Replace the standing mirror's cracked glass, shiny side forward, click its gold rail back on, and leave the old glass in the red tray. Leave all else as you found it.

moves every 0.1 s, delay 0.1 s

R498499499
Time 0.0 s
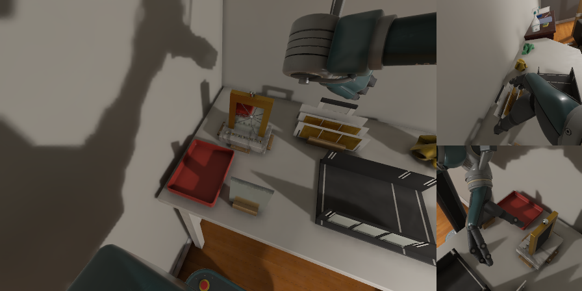C552 R567562353516561578596509473096t515488623i521606624m504606625r487607622l472604602e585504266

B496497505
B486489518
R499500499 B474478535
R499498496 B464469548
B460465553
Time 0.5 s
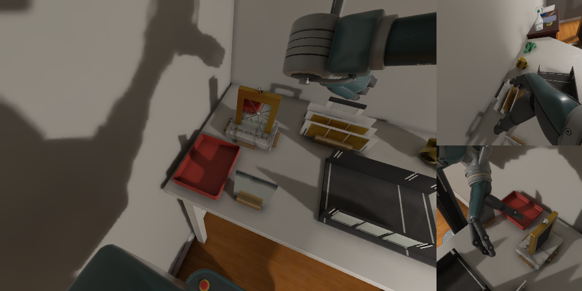C552 R567562352516561578596509473096t515488623i521606624m504606625r487607622l472604602e586503265

B462467550
B471475539
B484486522
hold
hold
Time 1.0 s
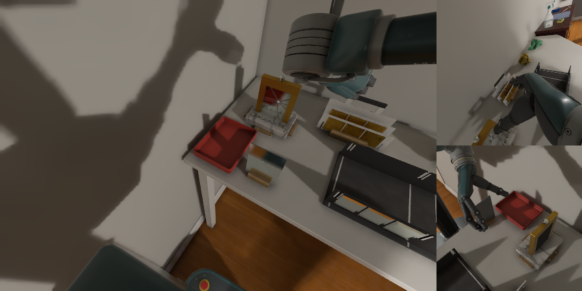C552 R567562353516561578596509473096t515488623i521606624m504606625r487607622l472604602e585504268

hold
hold
hold
hold
hold
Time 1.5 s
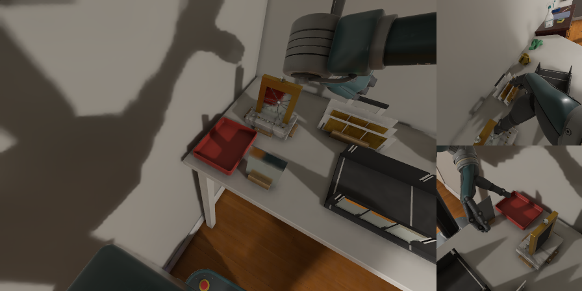C552 R567562352516561578596509473096t515488623i521606624m504606625r487607622l472604602e585503266

hold
hold
R499499499r500499500
Ri501500500m501500500r500480501l501492504
Ri502500500m502500500r501448487l503463506
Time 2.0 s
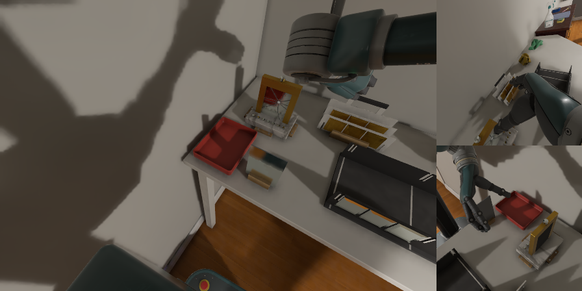C552 R567562352516561578596509473096t515488623i521606624m504606625r487602622l472603603e585503266

Ri502500500r502437457l507439486
Rr502458447l506446460
Rr502486461l505473456
Rr501499487l501496474
Rr500500498l500500491
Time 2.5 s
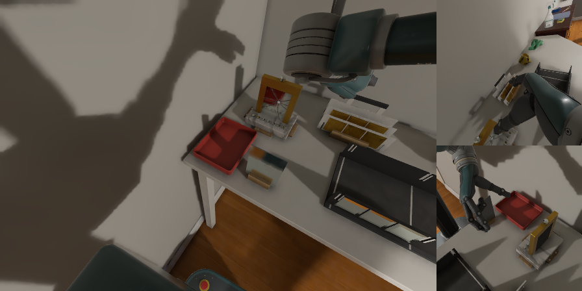C552 R567562352516561578596509473096t515488623i523606624m506606625r490540569l479538565e585503266

R498500501499499500500t500502501i501494501m500497500r500500497l500501494
R497501507495495499500t500508501i501489501m500492500
R496503514490489499500t500511501i500486501m500488500
R495505521486484498500t500512501i500488500m500488500r500500499
R495507524484480498500t500512500i500489500m500488500
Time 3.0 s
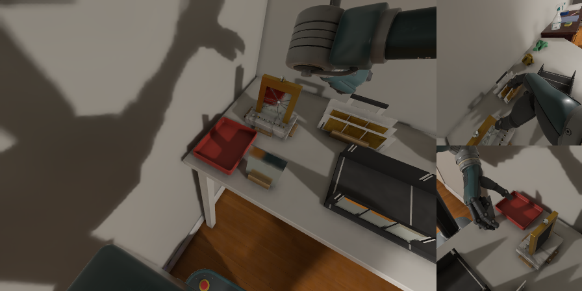C552 R566563358507570571599505485079t515499624i524591626m506595625r490540566l479539559e586505267

R494509526484478497500t500512500i500489500m500488500
R493510526485477497500t500512500i500488500m501488500
R492509527487475496500t500512500i500488500m501488500
R491509527489473495500t500511500i500495500m500489500
R491507526491472494500t500508500i500496500m500495500
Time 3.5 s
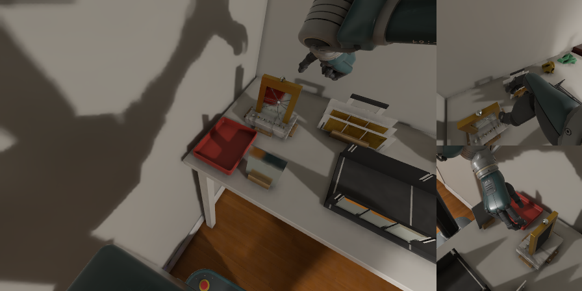C552 R562569371486586549596500528043t515517625i524574626m507576625r490540566l479539559e586510271

R490506525494471494500t500502500m500496500
R489506525496471494500t500499500m500499500
R489508524498471495500t500505499i500496499m500495499r500500499l500500499
R487514522498472497500t500502500i500500499m500499500r499500500l500499500
R485519519498474500500i500501500r499500500
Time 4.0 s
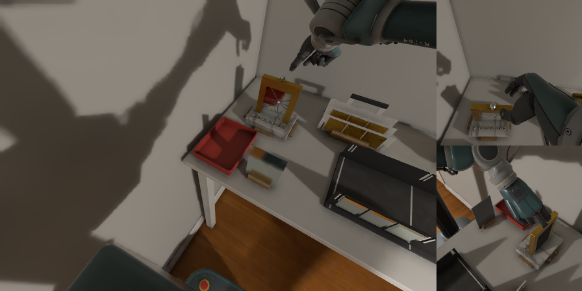C552 R557574383473591531570497571033t515522624i524570625m506571625r490540566l478539559e588519275

R486520514499480502500r500500501l500500501
R489517509499487503500m500501500
R493510503500493502500
hold
hold
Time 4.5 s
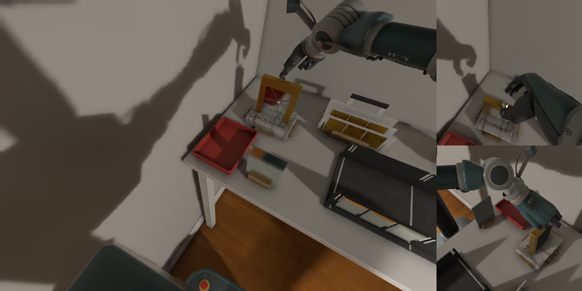C552 R552581387464591523553500585036t515521625i524573625m506572625r490540567l478539560e588528278

Rr500500499
R499500500
R498504500
R498511499
R498517499t500506500i500495500m500495500e498504503
R498519499499500500500e498507504
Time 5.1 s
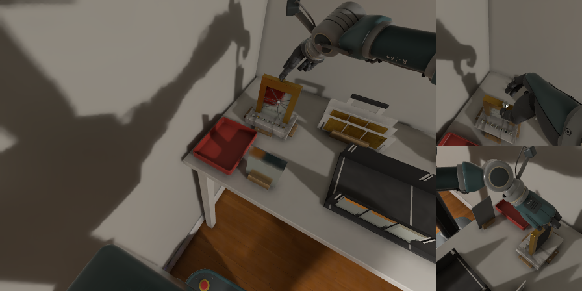C552 R552584387464591523553500585036t515521625i524572625m506572625r490540566l478539560e588529279

R498518499i500495500m500495500e499508503
R498518499500501500500t500505500i500495500m500495500
R498513499t500505500i500495500m500495500
Ri500495500m500495500
R499500499t500504500i500495500m500495500
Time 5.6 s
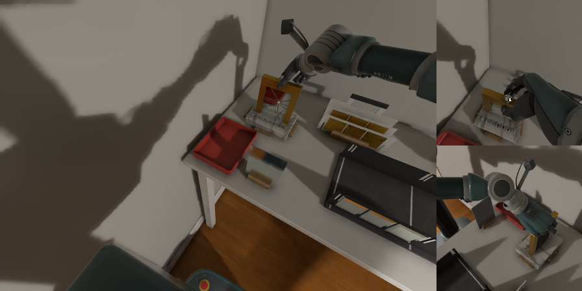C552 R552592387464591522554500584018t515530625i524564625m506564625r490540566l478539560e588531280

Rt500505500i500497500m499500500
Rt500503500i500500499
Rt500510497i499494498m500494498r500500499l501500499
Rt502519492i498488496m500488495r500500497l501500497
Rt503527488i497484495m500484493
Rr500500497l501500497
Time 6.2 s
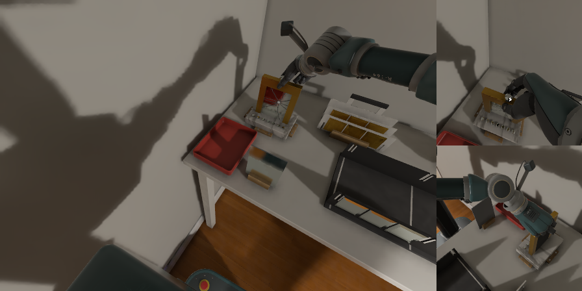C552 R552592387464591522554500584012t515534624i524561625m507561625r490540563l479539557e588531280

Rr500500497l501501497
Ri498485495
R498498498r500500497l500500498
R497498498r500501497l500500498
hold
Rr500501498l500501498
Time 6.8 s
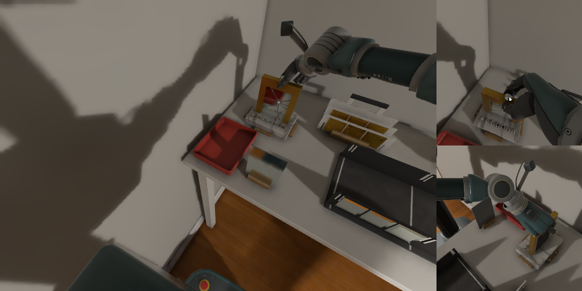C552 R551592387464591523554500584012t516534624i524561626m507561625r490540559l479540554e588531280

hold
hold
R497495498i497485494r499501499l500501499
R497493498
R498491499
R498490499r500501499
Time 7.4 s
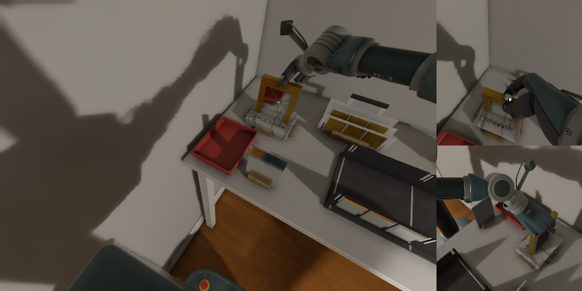C552 R551592387464591522554500584012t515534624i524561625m507561625r490542557l478542551e588531279

hold
hold
hold
hold
hold
hold
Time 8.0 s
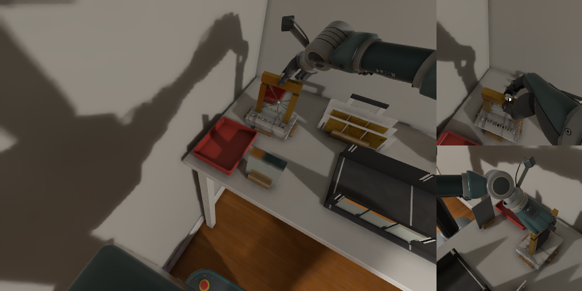C552 R551590387464591523554500584012t515534624i524561625m507561625r490542556l478542551e588530280

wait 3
R499489499t503522491i498488496m498488495r500501500
R499479499t502519493i498489497m498490496
R500470495t502517494i498491497
R501472489t502516495m499491497
R505486479t502515495i499491497m500492497
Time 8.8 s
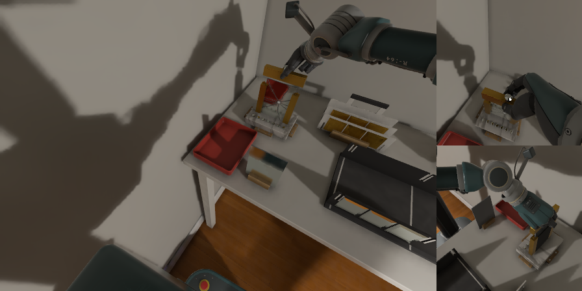C552 R552580385464591523554500584013t515533624i523561626m506561625r490543556l478542551e589526277

R509504468t502515495i499492497m500493497
R512517459t501514496
R513522455i499493498
R512526454499500500500
R512527456m500494497
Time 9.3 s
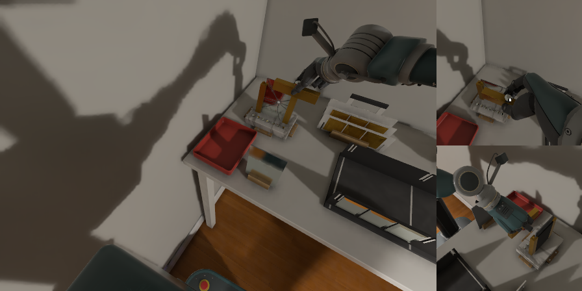C552 R558588365464591523554500584013t515532625i524561625m506561625r490543556l478542551e602525263

R510529461e520509475
R509532467t501513496
R506535475
R504536482
R501535489i499494498
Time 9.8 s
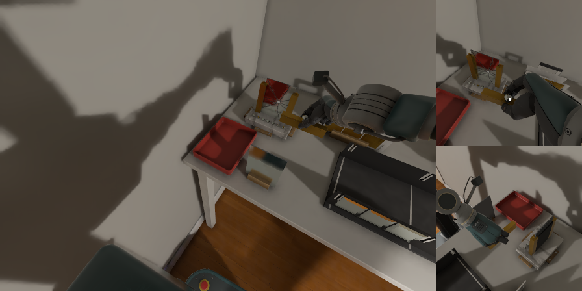C552 R563605350464591522554500584013t515533624i524561626m507561625r490543556l478542551e611533254

R500534493
R499532496e502520504
R499531499e500519506
R499531500e499520507
R499531499e499522506
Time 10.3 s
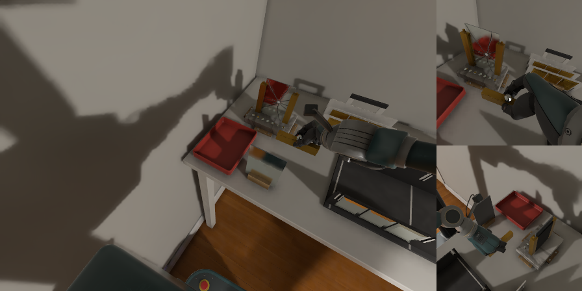C552 R564622348464591522554501584013t515533624i524561626m507561625r490543556l478542551e612544256

R499527499e499518505
R499521499e500516502
R499511499e499510502
R499504499
hold
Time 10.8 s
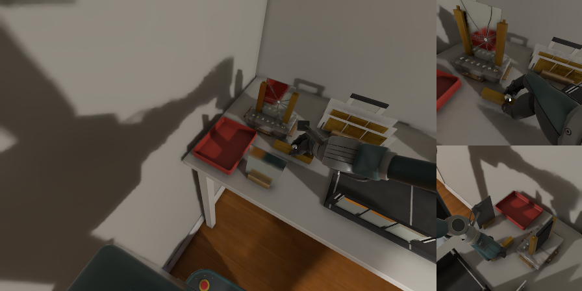C552 R564630348464591522554501584013t516533624i524561625m507561625r490543556l478542551e612549257

hold
Rt501510497i499495498m499496498
Rt500503499i500498499m500498499
Rt500499500i500501500m500501500
Rt500499500i500501500
Rt500498500i500502500m500502500
Rt500498500i500503500m500503500
Rt500494500i500506500m500506500r500499501l500499501
Rt500495500r500498504l500498504
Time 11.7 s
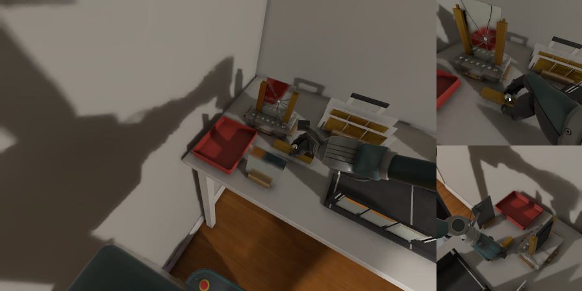C552 R564630348464591522554501584022t516528625i524565625m507565625r490543556l478541551e612549257

Rr500499503l500499503
Rr500499506l501498503
R499497500t500498500i500502500m500502500r500499505l501499504
R499488500t500497500i500503500m500503500r500499505
R499477500r500500502l500501503
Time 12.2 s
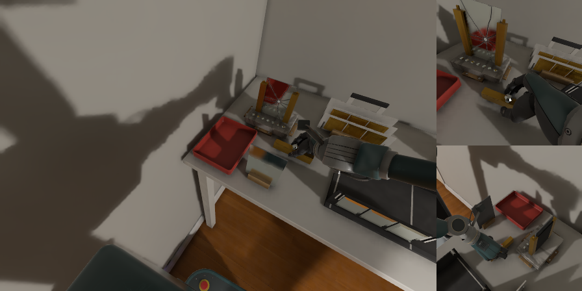C552 R564629348464591522554501584031t515524625i524570625m507570625r490540564l479539558e612548257

R498464500r500500502l500500502
R499457500
R499453500e500467491
R499453501e498467492
R496452506e495469496
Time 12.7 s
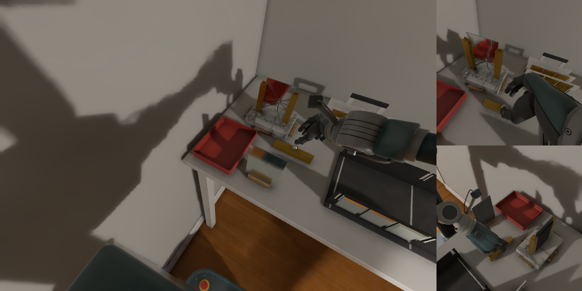C552 R564608349464591522554500584034t515522625i524571625m507571625r490540566l478539559e612534253

R494453511t500504500i500497500m500497500e491472501
R491456522499500499500i499499500m500499500
R489461532499500498500t500508498i499497499m500497499r500500498l501501499
R485469541499500498500t500501500i500499500m499500500r499500500l501500500
R484476547499500498500t500504500i500498500m500498500r500500499
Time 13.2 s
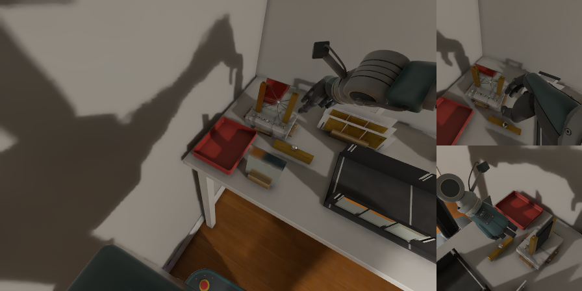C552 R560587361466592521554501584025t515528624i523569625m506569625r490540565l479539559e603522261

R482480550499500498500t500498501i500500501r500500501l500500501
R482482550499500497500t500501500i500499500m500499500
R484489543t500498500i500499500m500499500
R488497534500500498500
R493507521i500499500
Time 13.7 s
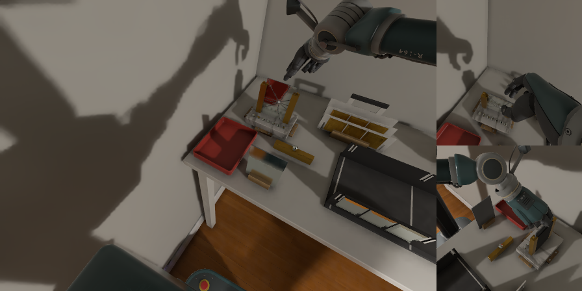C552 R552580384469593518553501585025t515527624i524567625m506567625r490540566l479539560e587524278

R496514510
R498512502
hold
hold
hold
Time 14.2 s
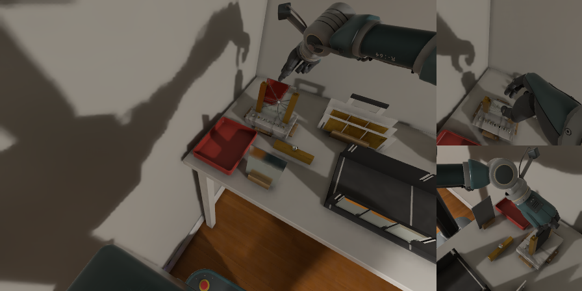C552 R551584387469593519553500584025t515527624i524567625m506567625r490540566l479539560e585527281

R500509500t500502500i500497500m500498500
R501518500500499499500t500505500i500495500m500496500
R501523500i500495500m500495500
R499520499t500504500i500495500m500495500e499508504
R498512499t500504500i500495500m500495500e498504503
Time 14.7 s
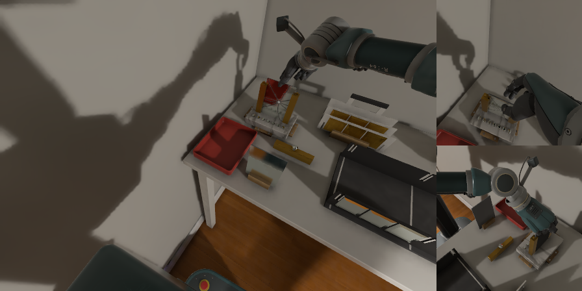C552 R552593387470594519553500585015t515531624i524561625m506562625r490540566l479539560e585530282

R498504499t500504500i500495500m500495500
Rt500504500i500495500m500495500
Rt500504500i500495500m500495500
Rt499504500i500494500m500495500
Rt499504500i500495500m500495500
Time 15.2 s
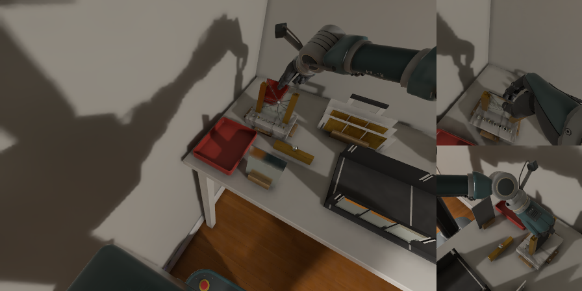C552 R552594387470594519553500585002t515537624i524554626m506554625r490540566l479539560e585530282

Rm500496500
Rt501508497i499496498m499497498r500500499l500500499
Rt502517493i498492496m499494496r500500497l500500497
Rt503523490i497489495m499491494l501500497
Rt503521491i497489495r500500497
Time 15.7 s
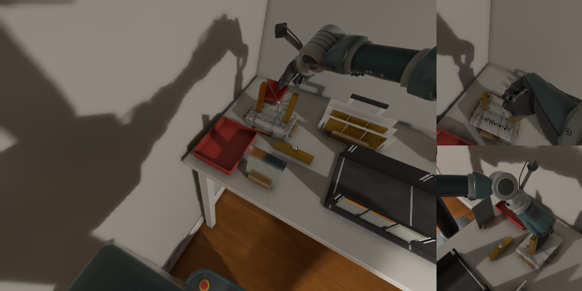C552 R552594387470594519553500585000t515539624i524552626m506553625r490540564l479539557e585531282

Rt503521491i496488495m499490495r500500497l501501497
R498497499
R498489499r500500497l500500498
R499478499r500500497l500500498
R499466499
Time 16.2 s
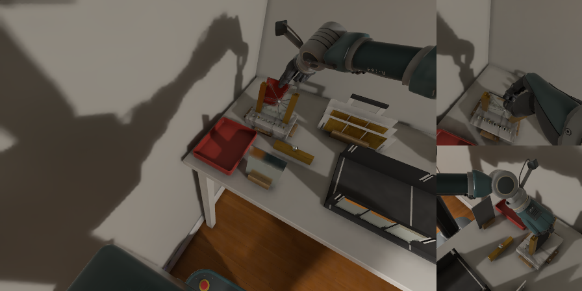C552 R552590387470594519553500585000t515540624i522552626m505552625r490540560l479540554e585529281

R499458499
R498454499r500501498l500501498
R499454500
R499455500
R498456499t503521491r499501499l500501499
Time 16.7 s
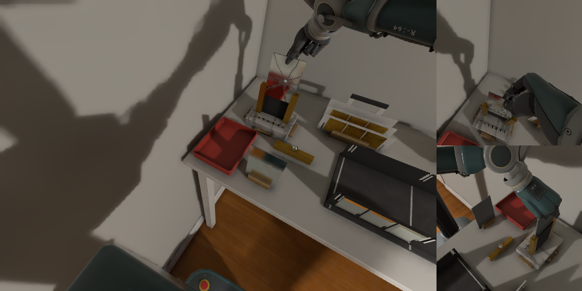C552 R552568388470594519553500585000t515540624i522552626m505552625r490541557l478541552e584521279

R496459498500500501500
R493466496499500501500
R486482491497500502500r500502499
R478500486495500502500
R470516482494500503500e497497499
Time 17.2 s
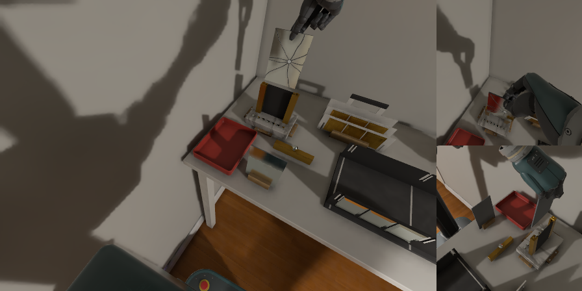C552 R547555384468593515553504585000t514540624i522552626m505552625r490543556l478542551e581515278

R466525478493501504500e497499501
R463530476493501505500e498502502
R463531476492500505500e498505504
R462531476492500505500e496506506
R462531476492500505500e495507508
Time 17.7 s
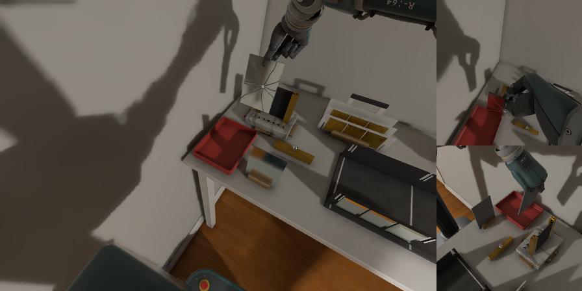C552 R529570372460592503552520583000t514540624i522552626m505552625r490543556l478542551e580515279

R462531476492500505500e494509509
R463530476492500505500e493509509
R465530477492500505500e492509509
R468529480493500504500
R479525487496500503500
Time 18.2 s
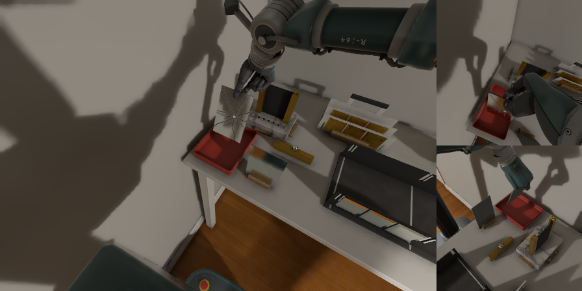C552 R511586360453588491550535579000t514540624i522552626m505552625r490543556l478542551e576519283

R489520493498500502500
R497511497
hold
R499499499
hold
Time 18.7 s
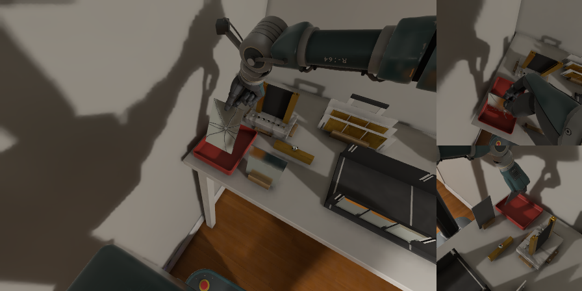C552 R508591358451587490550537578000t514540624i522552626m505552625r490543556l478542551e576521284

R499501500
R501508502497500501500
R502517503495500503500
R503525505493500504500
R503529506493500505500
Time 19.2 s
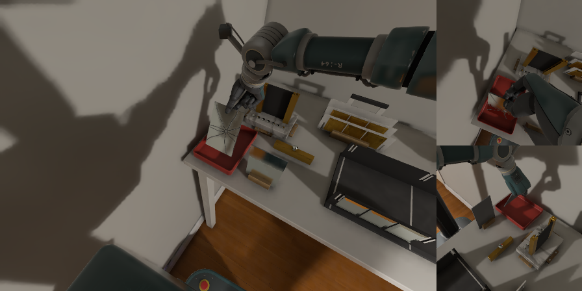C552 R509597359448584485548544576000t514540624i522552626m505552625r490543556l478542551e576527287

R503530507493500504500t502520492
R503530507492501504500
R504529508492502502500
R505528509492504501500
R505525509494504500500
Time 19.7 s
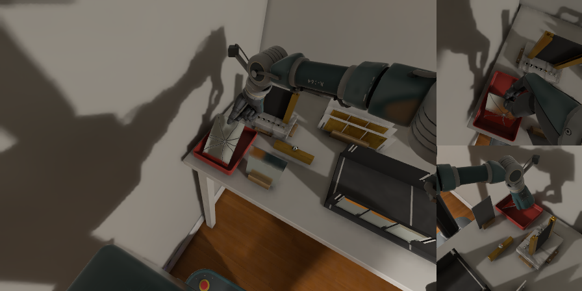C552 R511613363443578475548557567000t514540624i522553626m505552625r490543556l478542551e573541291

R504523508495503499500
R504520506496503497500e489522506
R503519504497503496500e491525505
R502517504498502497500t502519492i498485494m500489494
R501514503498502497500
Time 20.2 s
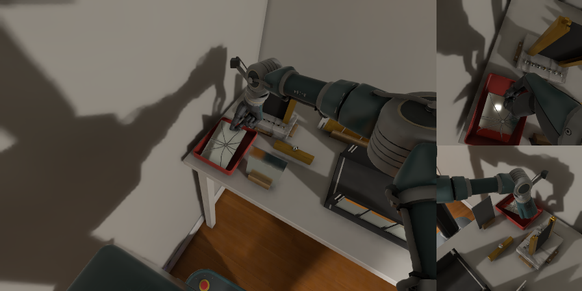C552 R513623367444578471553560560000t515540624i523554626m505553626r490543556l478542551e568552294

R500508502
Re499510499
hold
hold
hold
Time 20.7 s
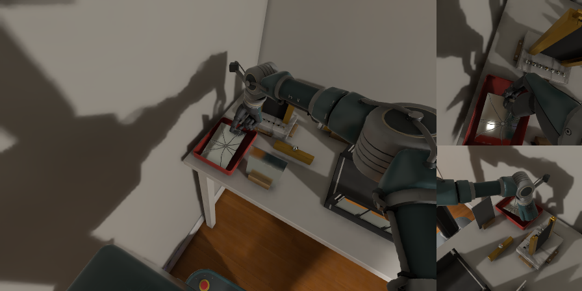C552 R513626368445578471554560558000t516540624i526555627m506553626r490543556l478542551e567556295

R499500499502500498500t500514495i495487495m500491495
R499500499503499497500t500505499i498496499m500497499e502503498
R499500499505499496500t500499500i500501500m500501500
R499500499507499495500t500499500e506501497
R499500499508499494500t500498500i500501499m499501499
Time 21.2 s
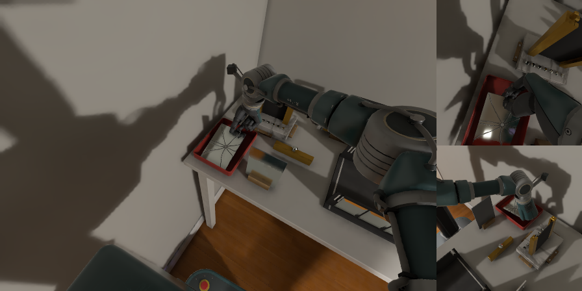C552 R514627368449582475557554563003t516539624i526558627m506556627r490543556l478542551e568556294

R499499499508499494500t500498500i500501499m499501499e505501498
R499499499508499494500t500494500i500506499m499506499r500499501l500499501
R499500499508498494500t500486500i500512499m500512499r500499502e504501498
R499499499507498495500t499483500i498512499m501516498r500498506l501498505
R499498499505499496500t499490500i498507499m501513498r500499504l501499504
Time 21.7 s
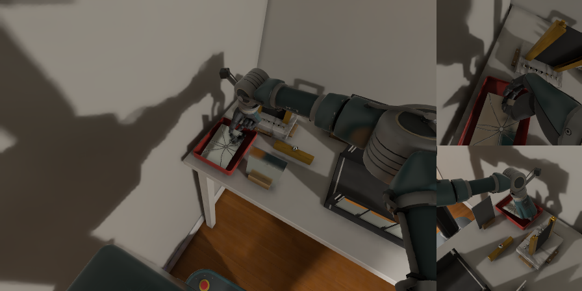C552 R514627368458590486559538571027t515526624i526568626m506568625r490542558l478540553e571555293

R499490499503500498500t500498500i498501499m501505499r500497504l501499506
R499480499i499499500m500498501r500499505
R500468499m500496501l500499504
R500461496t500503500i500499500m500500501r500501503
R503458488502499499500i500498500m500496500
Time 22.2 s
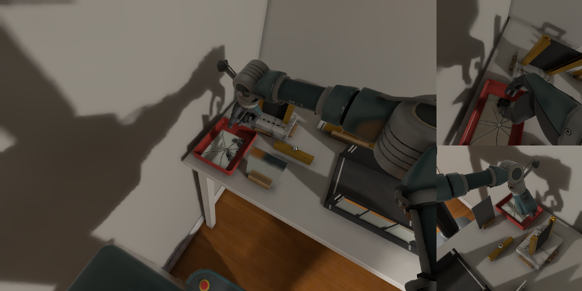C552 R514615367460591489560535572031t515524624i524569625m506571625r490540565l478539560e573548292

R506460479505499498500t500505499m500498499l501500500
R511466468507498498500t500500501m500498500
R513472460509498498500t500503500i500498500m500498500
R515476455510497498500t501510498i499495499m500494499r500500498l500500498
R515477454510497497500t500499500i500500501m500499500r500500501l500501500
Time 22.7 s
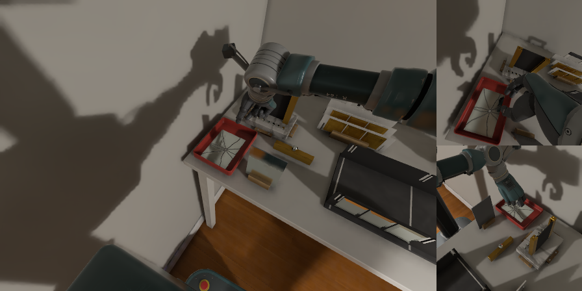C552 R520598351463593501559523578021t516530624i524566625m506567625r490540565l479539559e588536281

R515478454509497497500i500501500r500500501l500500501
R514478454509497497500l500500501
R514479455509497498500
R513480457509497498500
R511488464507498498500
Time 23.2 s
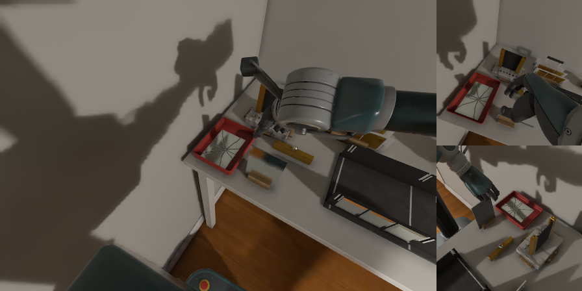C552 R529587329467593516556506583026t515526624i524567625m506567625r490540566l479539560e604529264

R508497472505498498500
R504508484503499499500
R501513493
R499511498500500499500
hold
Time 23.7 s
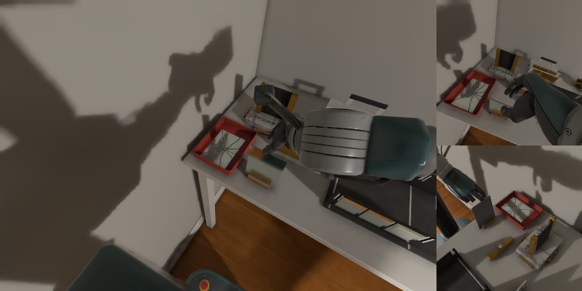C552 R531590321469593520555500584026t515526624i524567625m506567625r490540566l479539560e608531259

hold
hold
R500506500500499500500t500505500i500496500m500495500
R502514501
R502519501500499501500t500505500i500496500m500495500
R500519500t500504500i500496500m500495500
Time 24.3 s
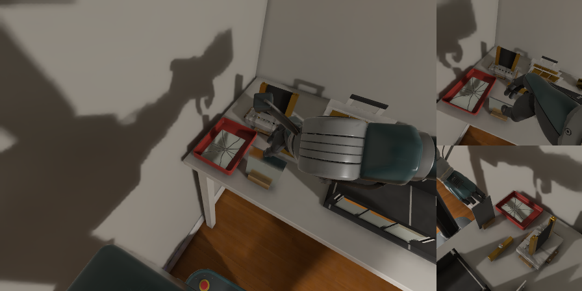C552 R532593321469593520554500584018t515530624i524563625m506563625r490540566l479539560e609534259

R499517500t500504500i500496500m500495500
R498514500t500504500i500496500m500495500
R498508500t500504500i500496500m500495500
Rt500504500i500496500m500495500
Rt500504500i500496500m500495500
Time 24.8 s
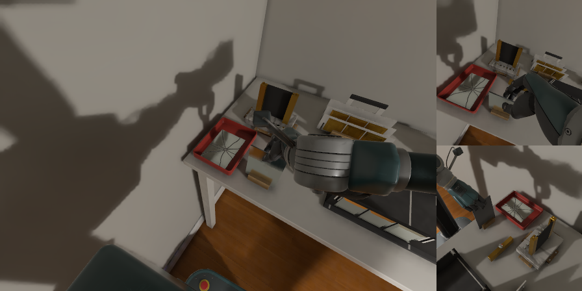C552 R532600322468593520553501585006t515536624i524558625m506556625r490540566l479539560e609539260

R499499499t500504500i500495500m500495500
Rt499500500i500495500m500499500
Rt500502499i500499500m500498499
Rt501511496i499498498m499495497r500500499l500500499
Rt502520492i498495497m499491495r500500497l501500497
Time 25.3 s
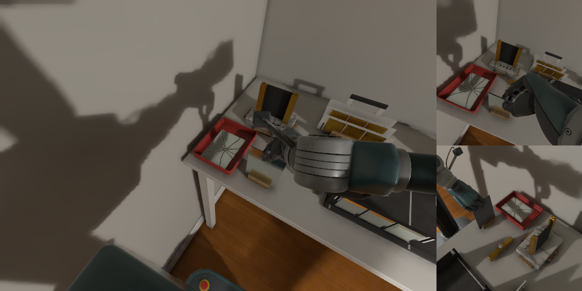C552 R532600322468593520553500585001t515537625i524553625m507553626r490540566l479539560e609538260

R499498500t502524490i498491496m499489494
R498489500t502522491m499488494r500500497
R498479500r500500497l501500497
R498475499
R499477499r500500497
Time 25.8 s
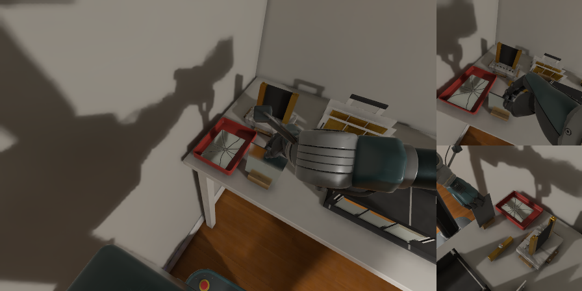C552 R532595322468593520553500585000t515540624i524553625m507553626r490540562l479539556e609534258

R499486499r500500497l500500498
Re499494497
hold
Rr500501498l500501498
hold
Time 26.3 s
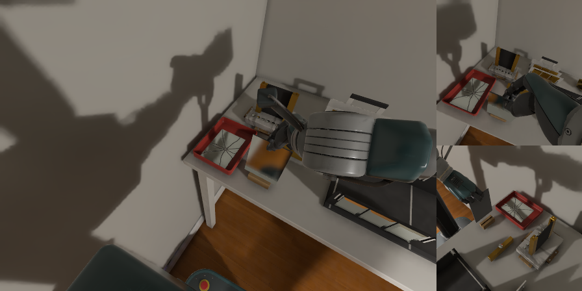C552 R532590322468593520553500585000t515540624i524553625m507552626r491540558l479539553e609531257

hold
R500490503m499488493r499501499l500501499
R501481509
R504475522501500499500
R507475534501500498500r500502499l500501500
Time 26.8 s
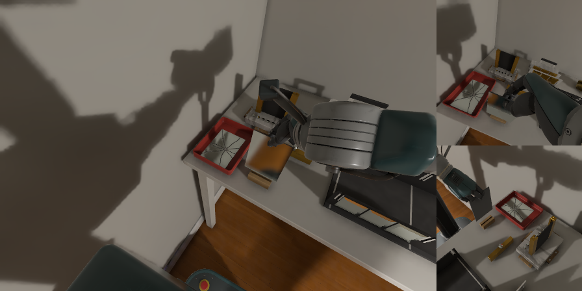C552 R533585324468593520553500585000t516540624i524553625m509552625r490541556l478541551e608528257

R510474542500500498500
R511473544500500498500
R511472545501500498500
R511472545501500498500e487490513
R511472545501500498500
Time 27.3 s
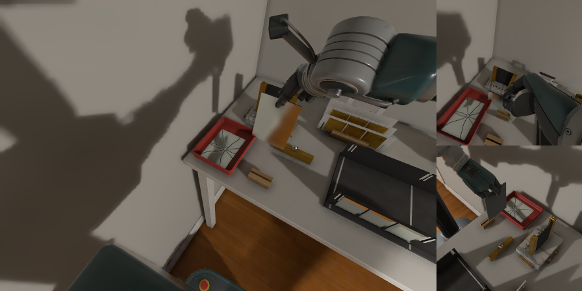C552 R539571347471594520553498585000t516540624i524553625m509552625r490543556l478542551e602523262

R511472544501500497500
R510473544
R510472544501500498500
R510472545502500498500
R511473544502500498500
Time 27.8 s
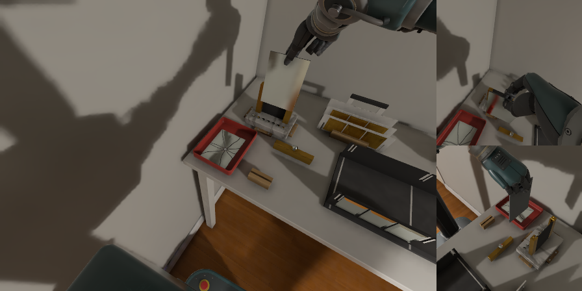C552 R545557370474594520552496585000t516540624i524553625m509552625r490543556l478542551e592521272

R510479540501500498500
R508486534
R505502523501501498500
R503515513
R501522505t502521491i498492496m496487492
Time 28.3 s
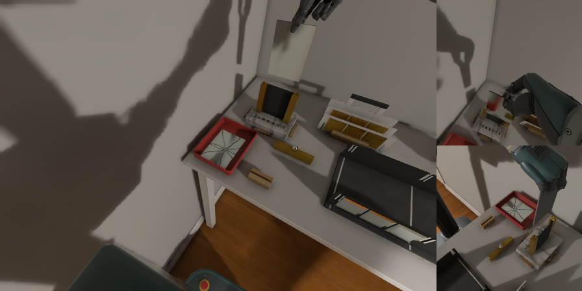C552 R550552387477595521552494585000t516540624i524553625m509552625r490543556l478542551e583523281

R500519501
R498511499
R498503499m498488493
hold
hold
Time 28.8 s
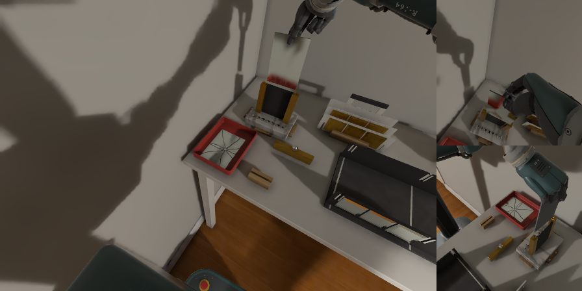C552 R550558388477595522553493585000t517540624i524553625m509552625r490543556l478542551e583525281

R499501500500498499500
R499503500500496499500
R500504499500495499500
R500503499500496499500
R499502499500497499500
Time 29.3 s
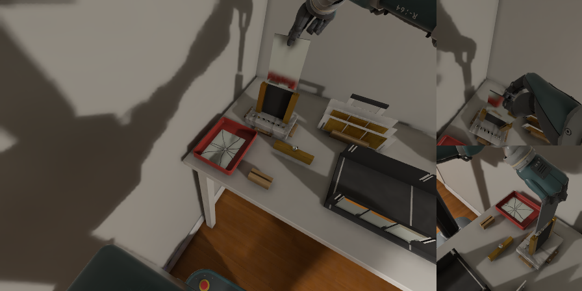C552 R550560389477595521548493587000t517540624i524553625m509552625r490543556l478542551e585526281

hold
hold
hold
R499500499
R498502499
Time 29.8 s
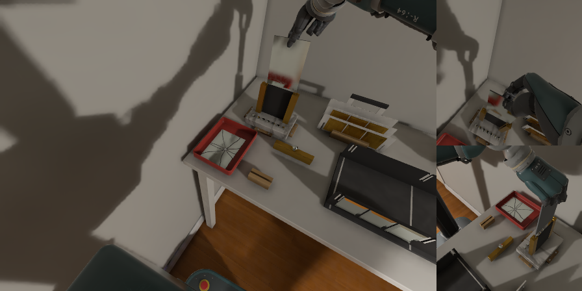C552 R550560389477595520546492588000t517540624i524553625m509552625r490543556l478542551e585527281

R498504499
R498505499
R498505500501501500500
R498505500
R497504500500500500500i498492497m496487492
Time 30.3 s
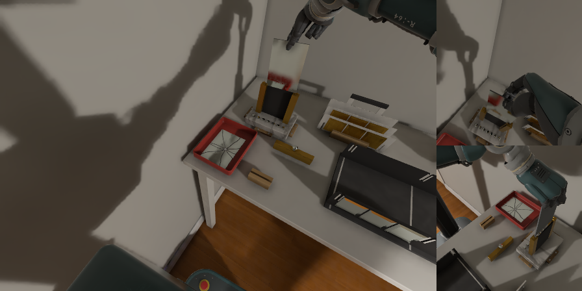C552 R550563389477595521547492588000t517540624i524553625m509552625r490543556l478542551e585528281

R497503500
R497502500
R498503499501500501500
R499504498
R501505498501500501500
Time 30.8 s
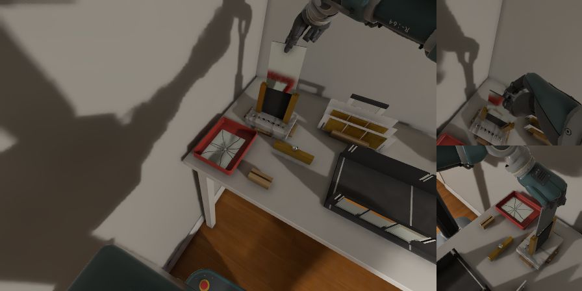C552 R550565389476595521547492588000t517540624i525553625m509551625r490543556l478542551e586529281

R501505498501500501500
R501505498501500502500
R501504497501500502500
R501503497501500502500
R502503497501500502500
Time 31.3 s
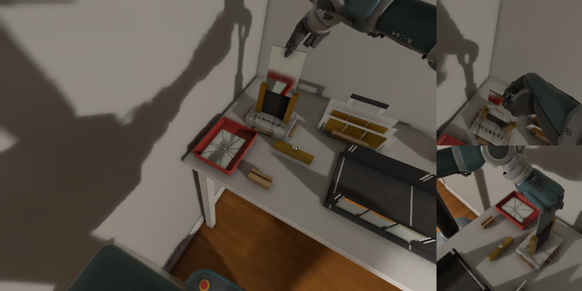C552 R551568388474594523547492588000t517540624i525553625m509551625r490543556l478542551e589531279

R501504498
R501503498501500501500
hold
R499500499
hold
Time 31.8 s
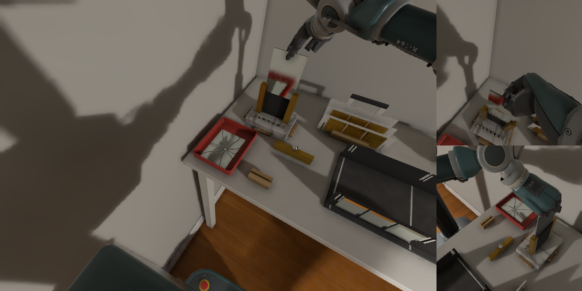C552 R552569388471593524547492588000t517540624i525553625m509551625r490543556l478542551e590532278

hold
hold
R499509499
R499519499
R499528499
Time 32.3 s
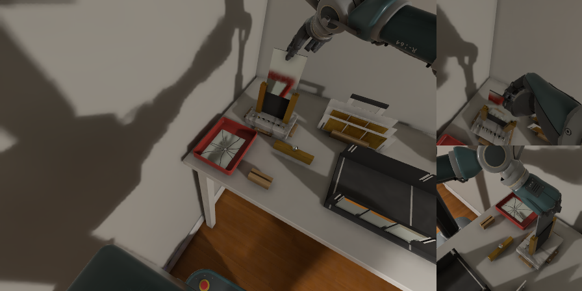C552 R552572388472593524547492588000t517540624i525553625m509551625r490543556l478542551e591534279

R499530499501499500500
R499533499t502521491i498493497
R499532499500499501500
R498528499
R499523499
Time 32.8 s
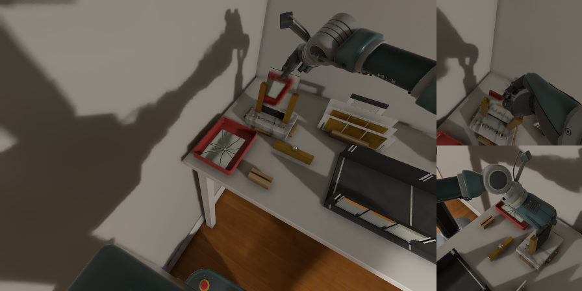C552 R552588388470592524546492588000t517540624i525554625m509551625r490543556l478542551e593542279

R499516499e499507502
R499511499e499504501
R498504499e499500500
Re499502501
hold
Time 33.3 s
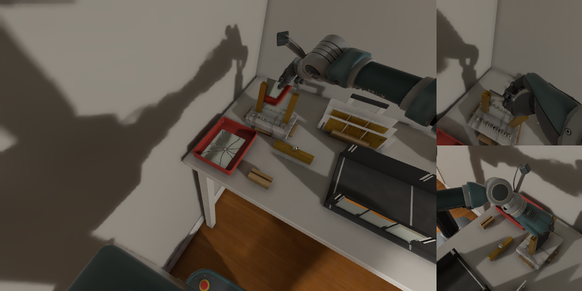C552 R552594387470592524546492588000t517540624i525554625m509551625r490543556l478542551e593543279

hold
Rt501516494i498495498m497489494
Rt500505498i499498499m499497498
Rt500499500i500501500m500501500
Rt500499500m500501500
Rt500498500i500502500m500502500
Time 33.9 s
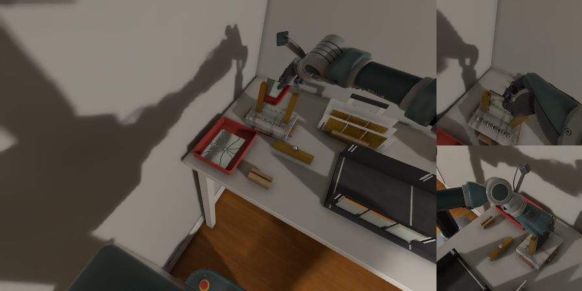C552 R552594387470592524546492588001t517538624i525555625m509553625r490543556l478542551e593544279

Rt500498500i500502500m500502500
Rt500494500i500506500m500507500r500499501l500499501
Rt499495500i500505500m499508500r500499502l500500503
Rm498506500r500498506l500499504
Rt498499500m498502500r500499504l501497504
R499498499t499497500i499503500m499503500r500497504l501498505
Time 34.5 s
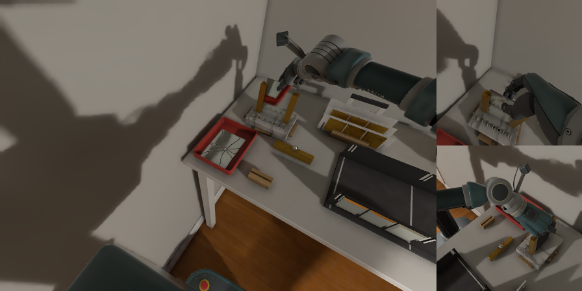C552 R552594387470592524546492588014t516532624i524561625m508562625r490541560l478541554e593544279

R499489499t499492500i499508500m499508500r500498503
R499479499t500497500i499503500m499503500r500499503
R500470495t500494500i500506500m500506500l500500502
R502468489t500494500i500506500m500505500r500500502
R506477476499501501500r500501502
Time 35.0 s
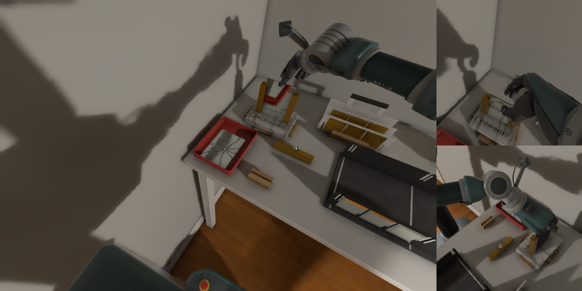C552 R552585386470592524546492588027t515526624i524568625m506568625r490539564l478539559e594538277

R510492463498502502500
R514504454498503502500m500501500
R515509450498503502500
R513513450497503502500
R512518453497502502500e523503465
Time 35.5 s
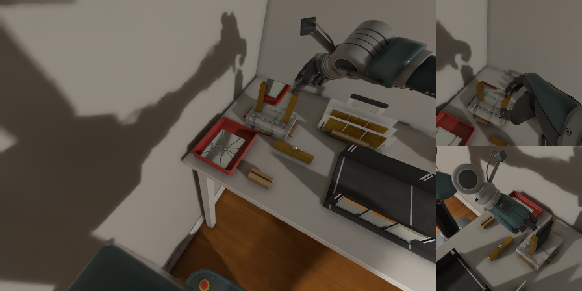C552 R559584365468592523550495586036t515521624i524572625m506572625r490540566l478539560e608537260

R510527460498502502500e519509470
R508534468498502502500
R505541479
R502544489
R500545495
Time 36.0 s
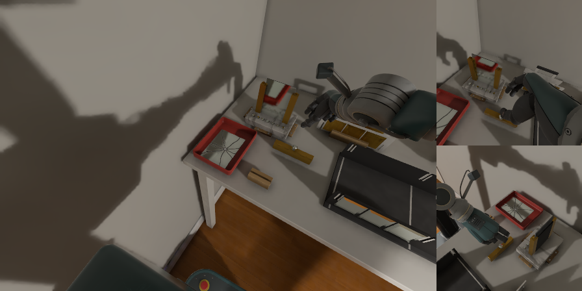C552 R564600349466592522553500585036t515521624i524572625m506572625r490540566l478539560e615545251

R499542498
R499534499
R498525500
R498512500
R499504500
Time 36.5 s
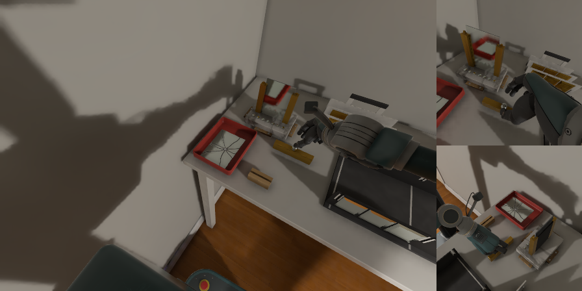C552 R564618348466592521553500585036t515521624i524572625m506572625r490540566l478539560e614554252

hold
R499499499
R499500499
R498508499500501500500
R498516499t500503500i500499500m500497500
R497522499t500505500i500497500m500495500e498511503
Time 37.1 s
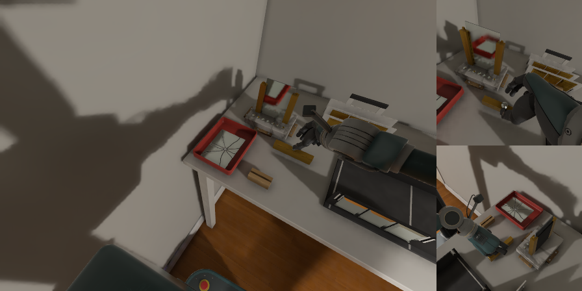C552 R564621348466592522554500584036t515521624i524572625m506572625r490540566l478539560e614556252

R498522499500501500500m500495500e498510503
R498521499t500504500i500497500m500495500
R498517499t500503500i500497500m500495500
R498509499t500503500i500497500m500495500
R499503499t500503500i500497500m500495500
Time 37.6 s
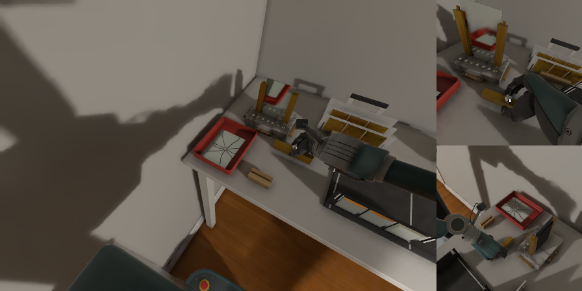C552 R563631348466592522555500584023t515528624i524568625m506564625r490540566l478539560e613561253

Rt500504500i500497500m500495500
Ri500497500m500495500
Rt500499500i500497501m500499500
Ri500497501
Ri500496500m500501499
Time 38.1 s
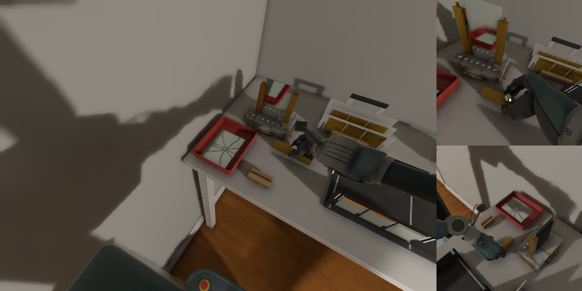C552 R564631348466592522555500584018t515529625i524564626m507560626r490540566l478539560e613561253

Ri500494500
Ri500494500
Ri500496500
Rt500506499i500498499m500498500
Rt501512498i499497498m500496499r500500497l501500497
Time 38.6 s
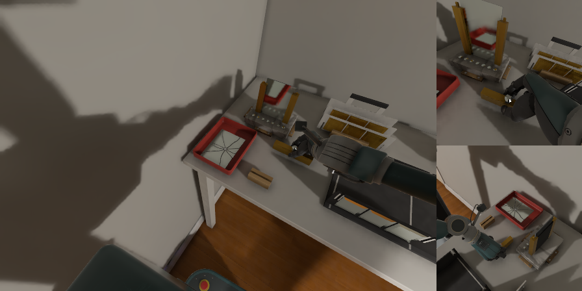C552 R564631348466592522555500584017t515527624i524558626m507561625r490540566l478539560e613561253

Rt501515496i499495497m499494498
Rr500500497
Rt501513496i499492497m499493497r500500497l501500497
R498497500r500500497
R498488500r500500497
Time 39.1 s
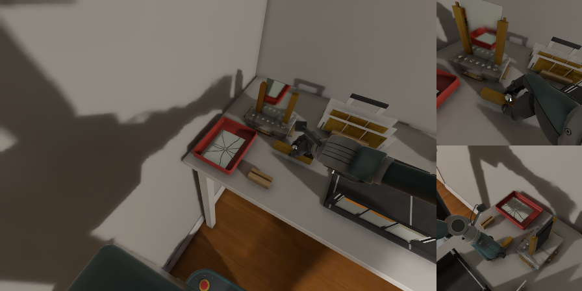C552 R564631348466592522555500584013t515531624i524559625m506559625r490540562l479539556e613561253

R499476500i498492498r500500497l500500498
R499463500
R499455502
R497451506r499501498l500501498
R495451512e495471508
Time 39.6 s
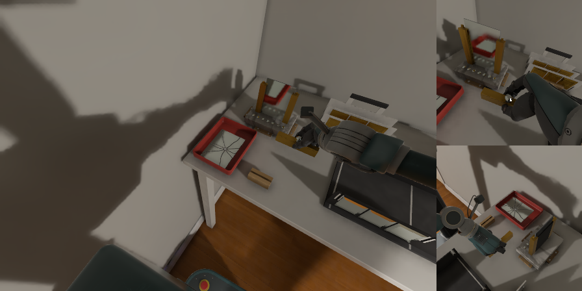C552 R563615349466592522555500584013t515531624i524559626m506559625r491540558l479539553e614551252

R492453521
R490455529
R488459536500499500500r500502499l500501499
R486462541
R485465543
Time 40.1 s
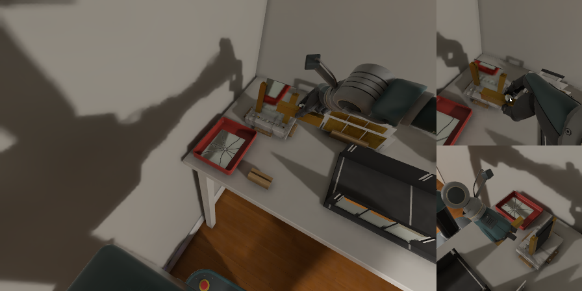C552 R559593363466592521554500584013t515531624i524559626m506559625r490542556l478541551e606540264

R485465543
R486468541
R487474537
R490490529500499500500
R493506519
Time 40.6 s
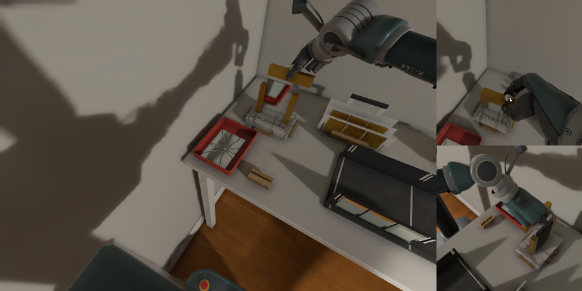C552 R553577384466592521554501584013t515531624i524559626m506559625r490542556l478541551e592535278

R497517509
R498518503
R498512500
R498504499
hold
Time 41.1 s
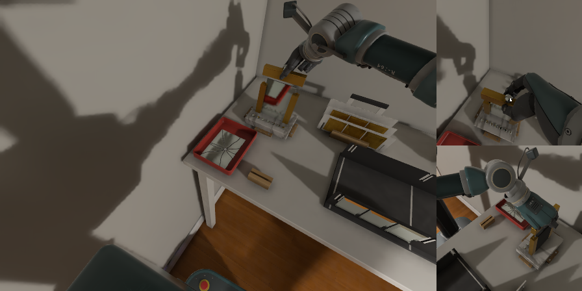C552 R552584388466592521553501585013t515531624i524559626m506559625r490542556l478541551e590539280

hold
R499500499
R499502499500501499500
R500504500
R500505500501502500500
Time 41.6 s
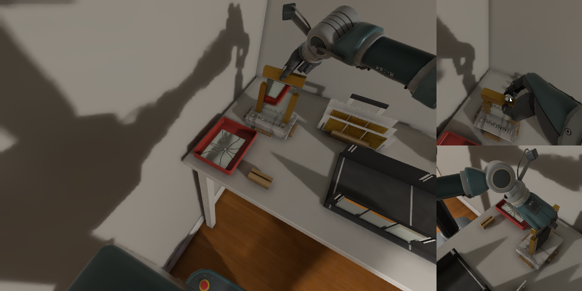C552 R552585388467592521554500584013t515531624i524559626m506559625r490542556l478541551e590539280

R500505500
R499505499
R499505499
R498505499
R498505500
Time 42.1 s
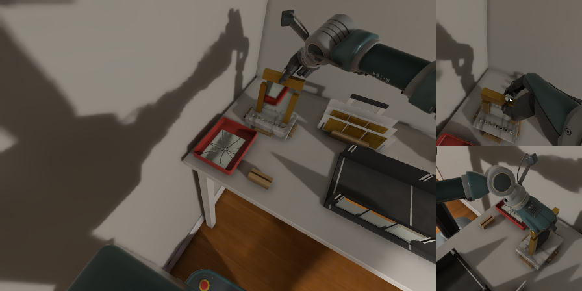C552 R552588388466592522555500584013t515531624i524559626m506559625r490542556l478541551e591541280

R498504500
R499505499
R499505499
R499505499
R499505499
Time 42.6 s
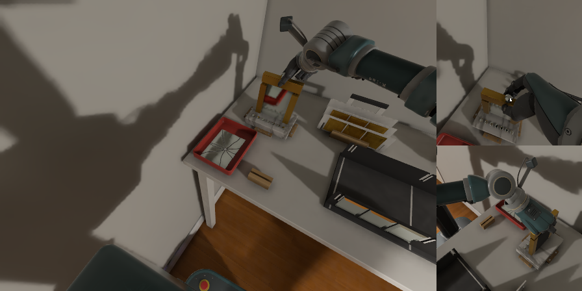C552 R552591388466592522555500584013t515531624i524559626m506559625r490542556l478541551e591542280

R499505499
R499505499
R499505499
R499505499
R499506499
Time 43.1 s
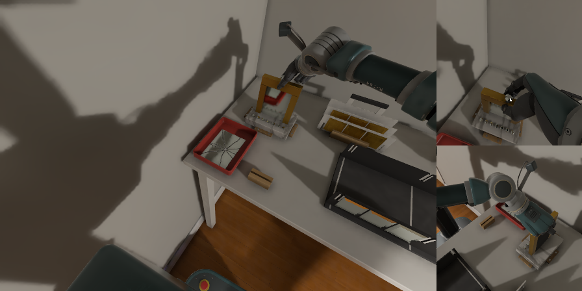C552 R552593388466591523555500584013t515531624i524559626m506559625r490542556l478541551e591543281

hold
R499499500
hold
hold
hold
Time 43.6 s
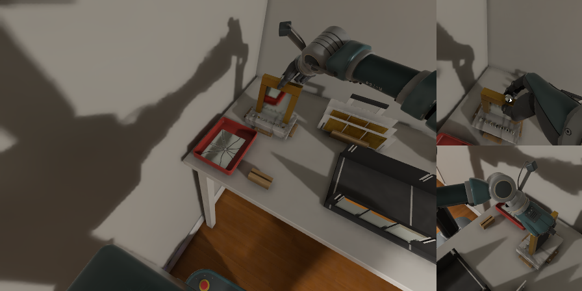C552 R552593388466591522555500584013t515530624i524558626m506559625r490542556l478541551e591543281

hold
R499500499
Rt503523492i498487495m500490496r500500501l500500501
Rt504536484i497481491m499484492
Rt505540480i496479490m499482490
Rt505540480i495479490m499482490r500501499
R499503499m500482490l500500499
R499508499
R499513499m496483491
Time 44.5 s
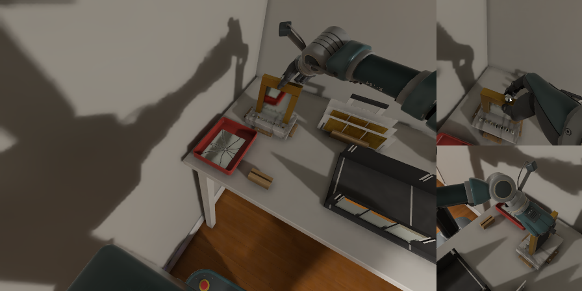C552 R552593388466591522555500584011t516531624i522558625m510558624r490543556l478541551e591544281

R498518499
R498520500
hold
R499515500
R499509500
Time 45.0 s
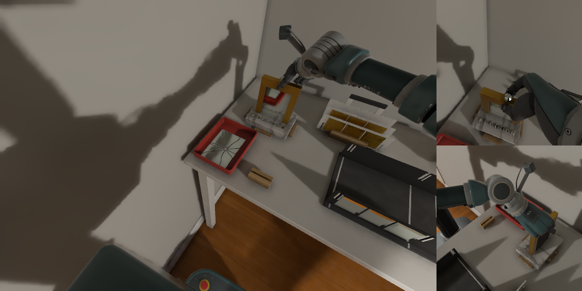C552 R553594389466591524555499584011t517532624i521558625m509558624r490543556l478541551e591545282

R499503500
R498497500
R498495499
R498495499
hold
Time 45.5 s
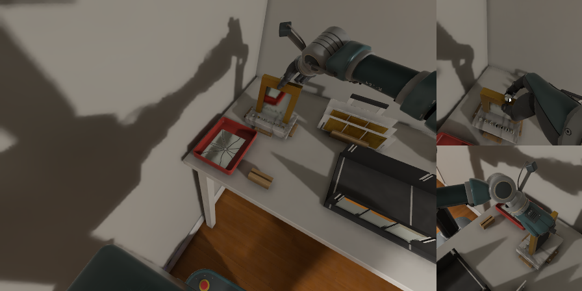C552 R552593388466592522555500584011t516531624i521558625m509558624r490543556l478541551e591543281

hold
R498498498500500500500
hold
hold
Rt505540480m496481490l501501500
Rt503526490i500487495m497488495
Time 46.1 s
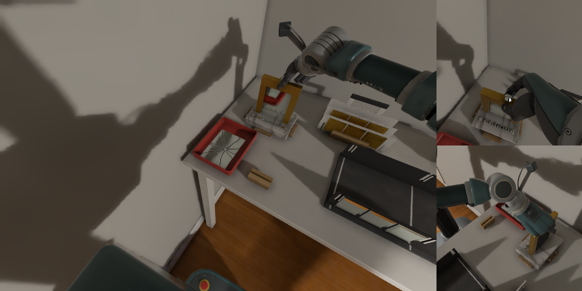C552 R552593387466592522555500584011t516532624i521558625m508558625r490543556l478541551e591543280

Rt501504499i500498499m500498499l500499500
R499499498t501499500i500501500m503500500l500499500
Rt500498500i499501500m502501500
Ri499501499m501501499
Rt500498500i499502500m501502499
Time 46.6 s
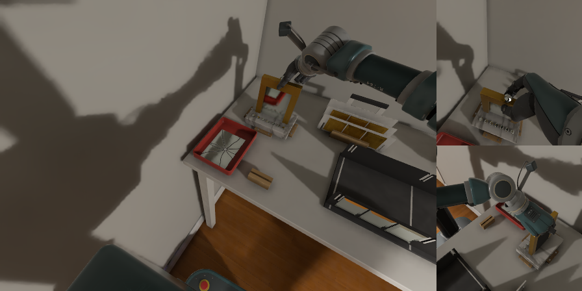C552 R552593388466592522555500584017t516529624i521561626m509561625r490543556l478541551e591543280

Rt500494500i500507500m500507499r500498502l500499501
Rt500495500i501507500r500499504l501499505
Rt499497500i502505500m499505500r500497504l500500504
Rt499500500m498502501r500499506l501499503
R499496500t499497500i501505500m498504501r500500504l500500502
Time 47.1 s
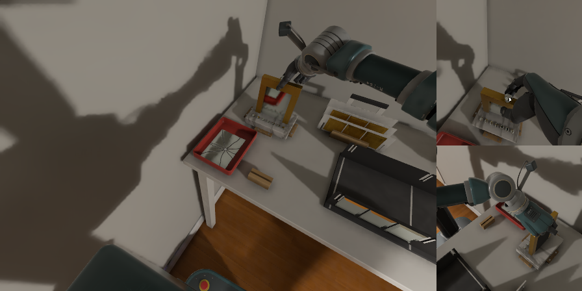C552 R552593388466592522555500584029t515524624i523568625m508568625r490540561l478540555e591543281

R499484500t500491500i501510500m499510500r500500504
R499470500t500486500i501515500m499514500l500500502
R499460497t500483500i500517500m500517500r500500502
R498457490t500482500i500517500m500517500r500500502l500500502
R497463475t500482500i500517500m500518500
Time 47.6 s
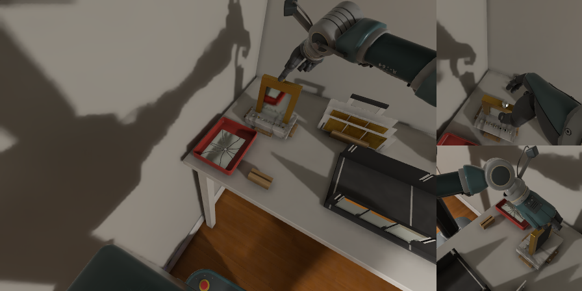C552 R552578386466592522555500584068t515506624i524589626m507588626r490540565l478540558e591536279

R495471462t500482499i500513500m500518500l501500501
R495479453i500509500l501499501
R495486454i500506499
R495491464
R496495477
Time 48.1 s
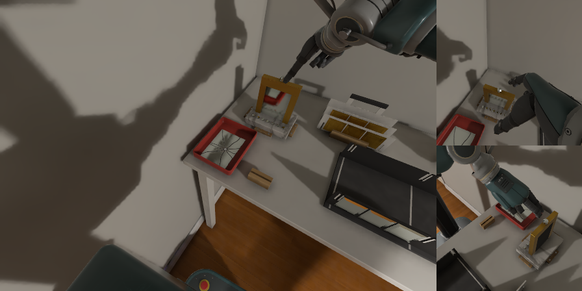C552 R550568366467592522555500584096t515488623i524604625m507606626r490540566l479539559e601529266

R497498490
hold
hold
hold
hold
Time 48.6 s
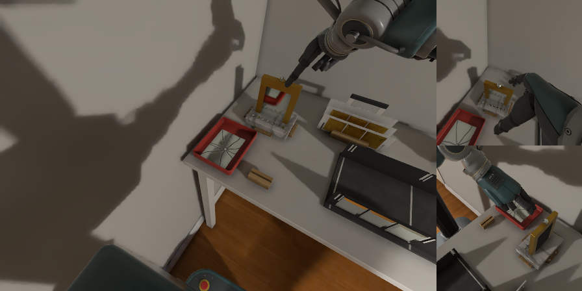C552 R550567363466592522555500584096t515488623i524605624m507606626r490540566l479539559e602528265

hold
hold
hold
hold
hold
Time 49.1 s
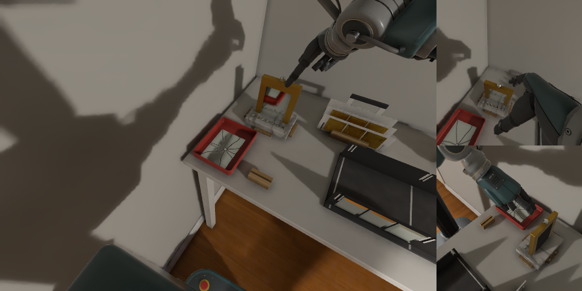C552 R550567363466592522555500584096t515488623i524605624m507606626r490540566l479539559e602528265

hold
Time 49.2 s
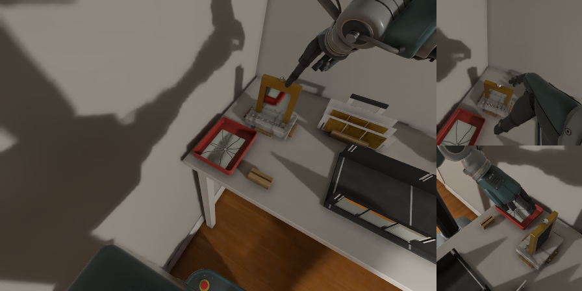C552 R550567363466592522555500584096t515488623i524605624m507606626r490540566l479539559e602528265

hold
hold
hold
hold
hold
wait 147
done
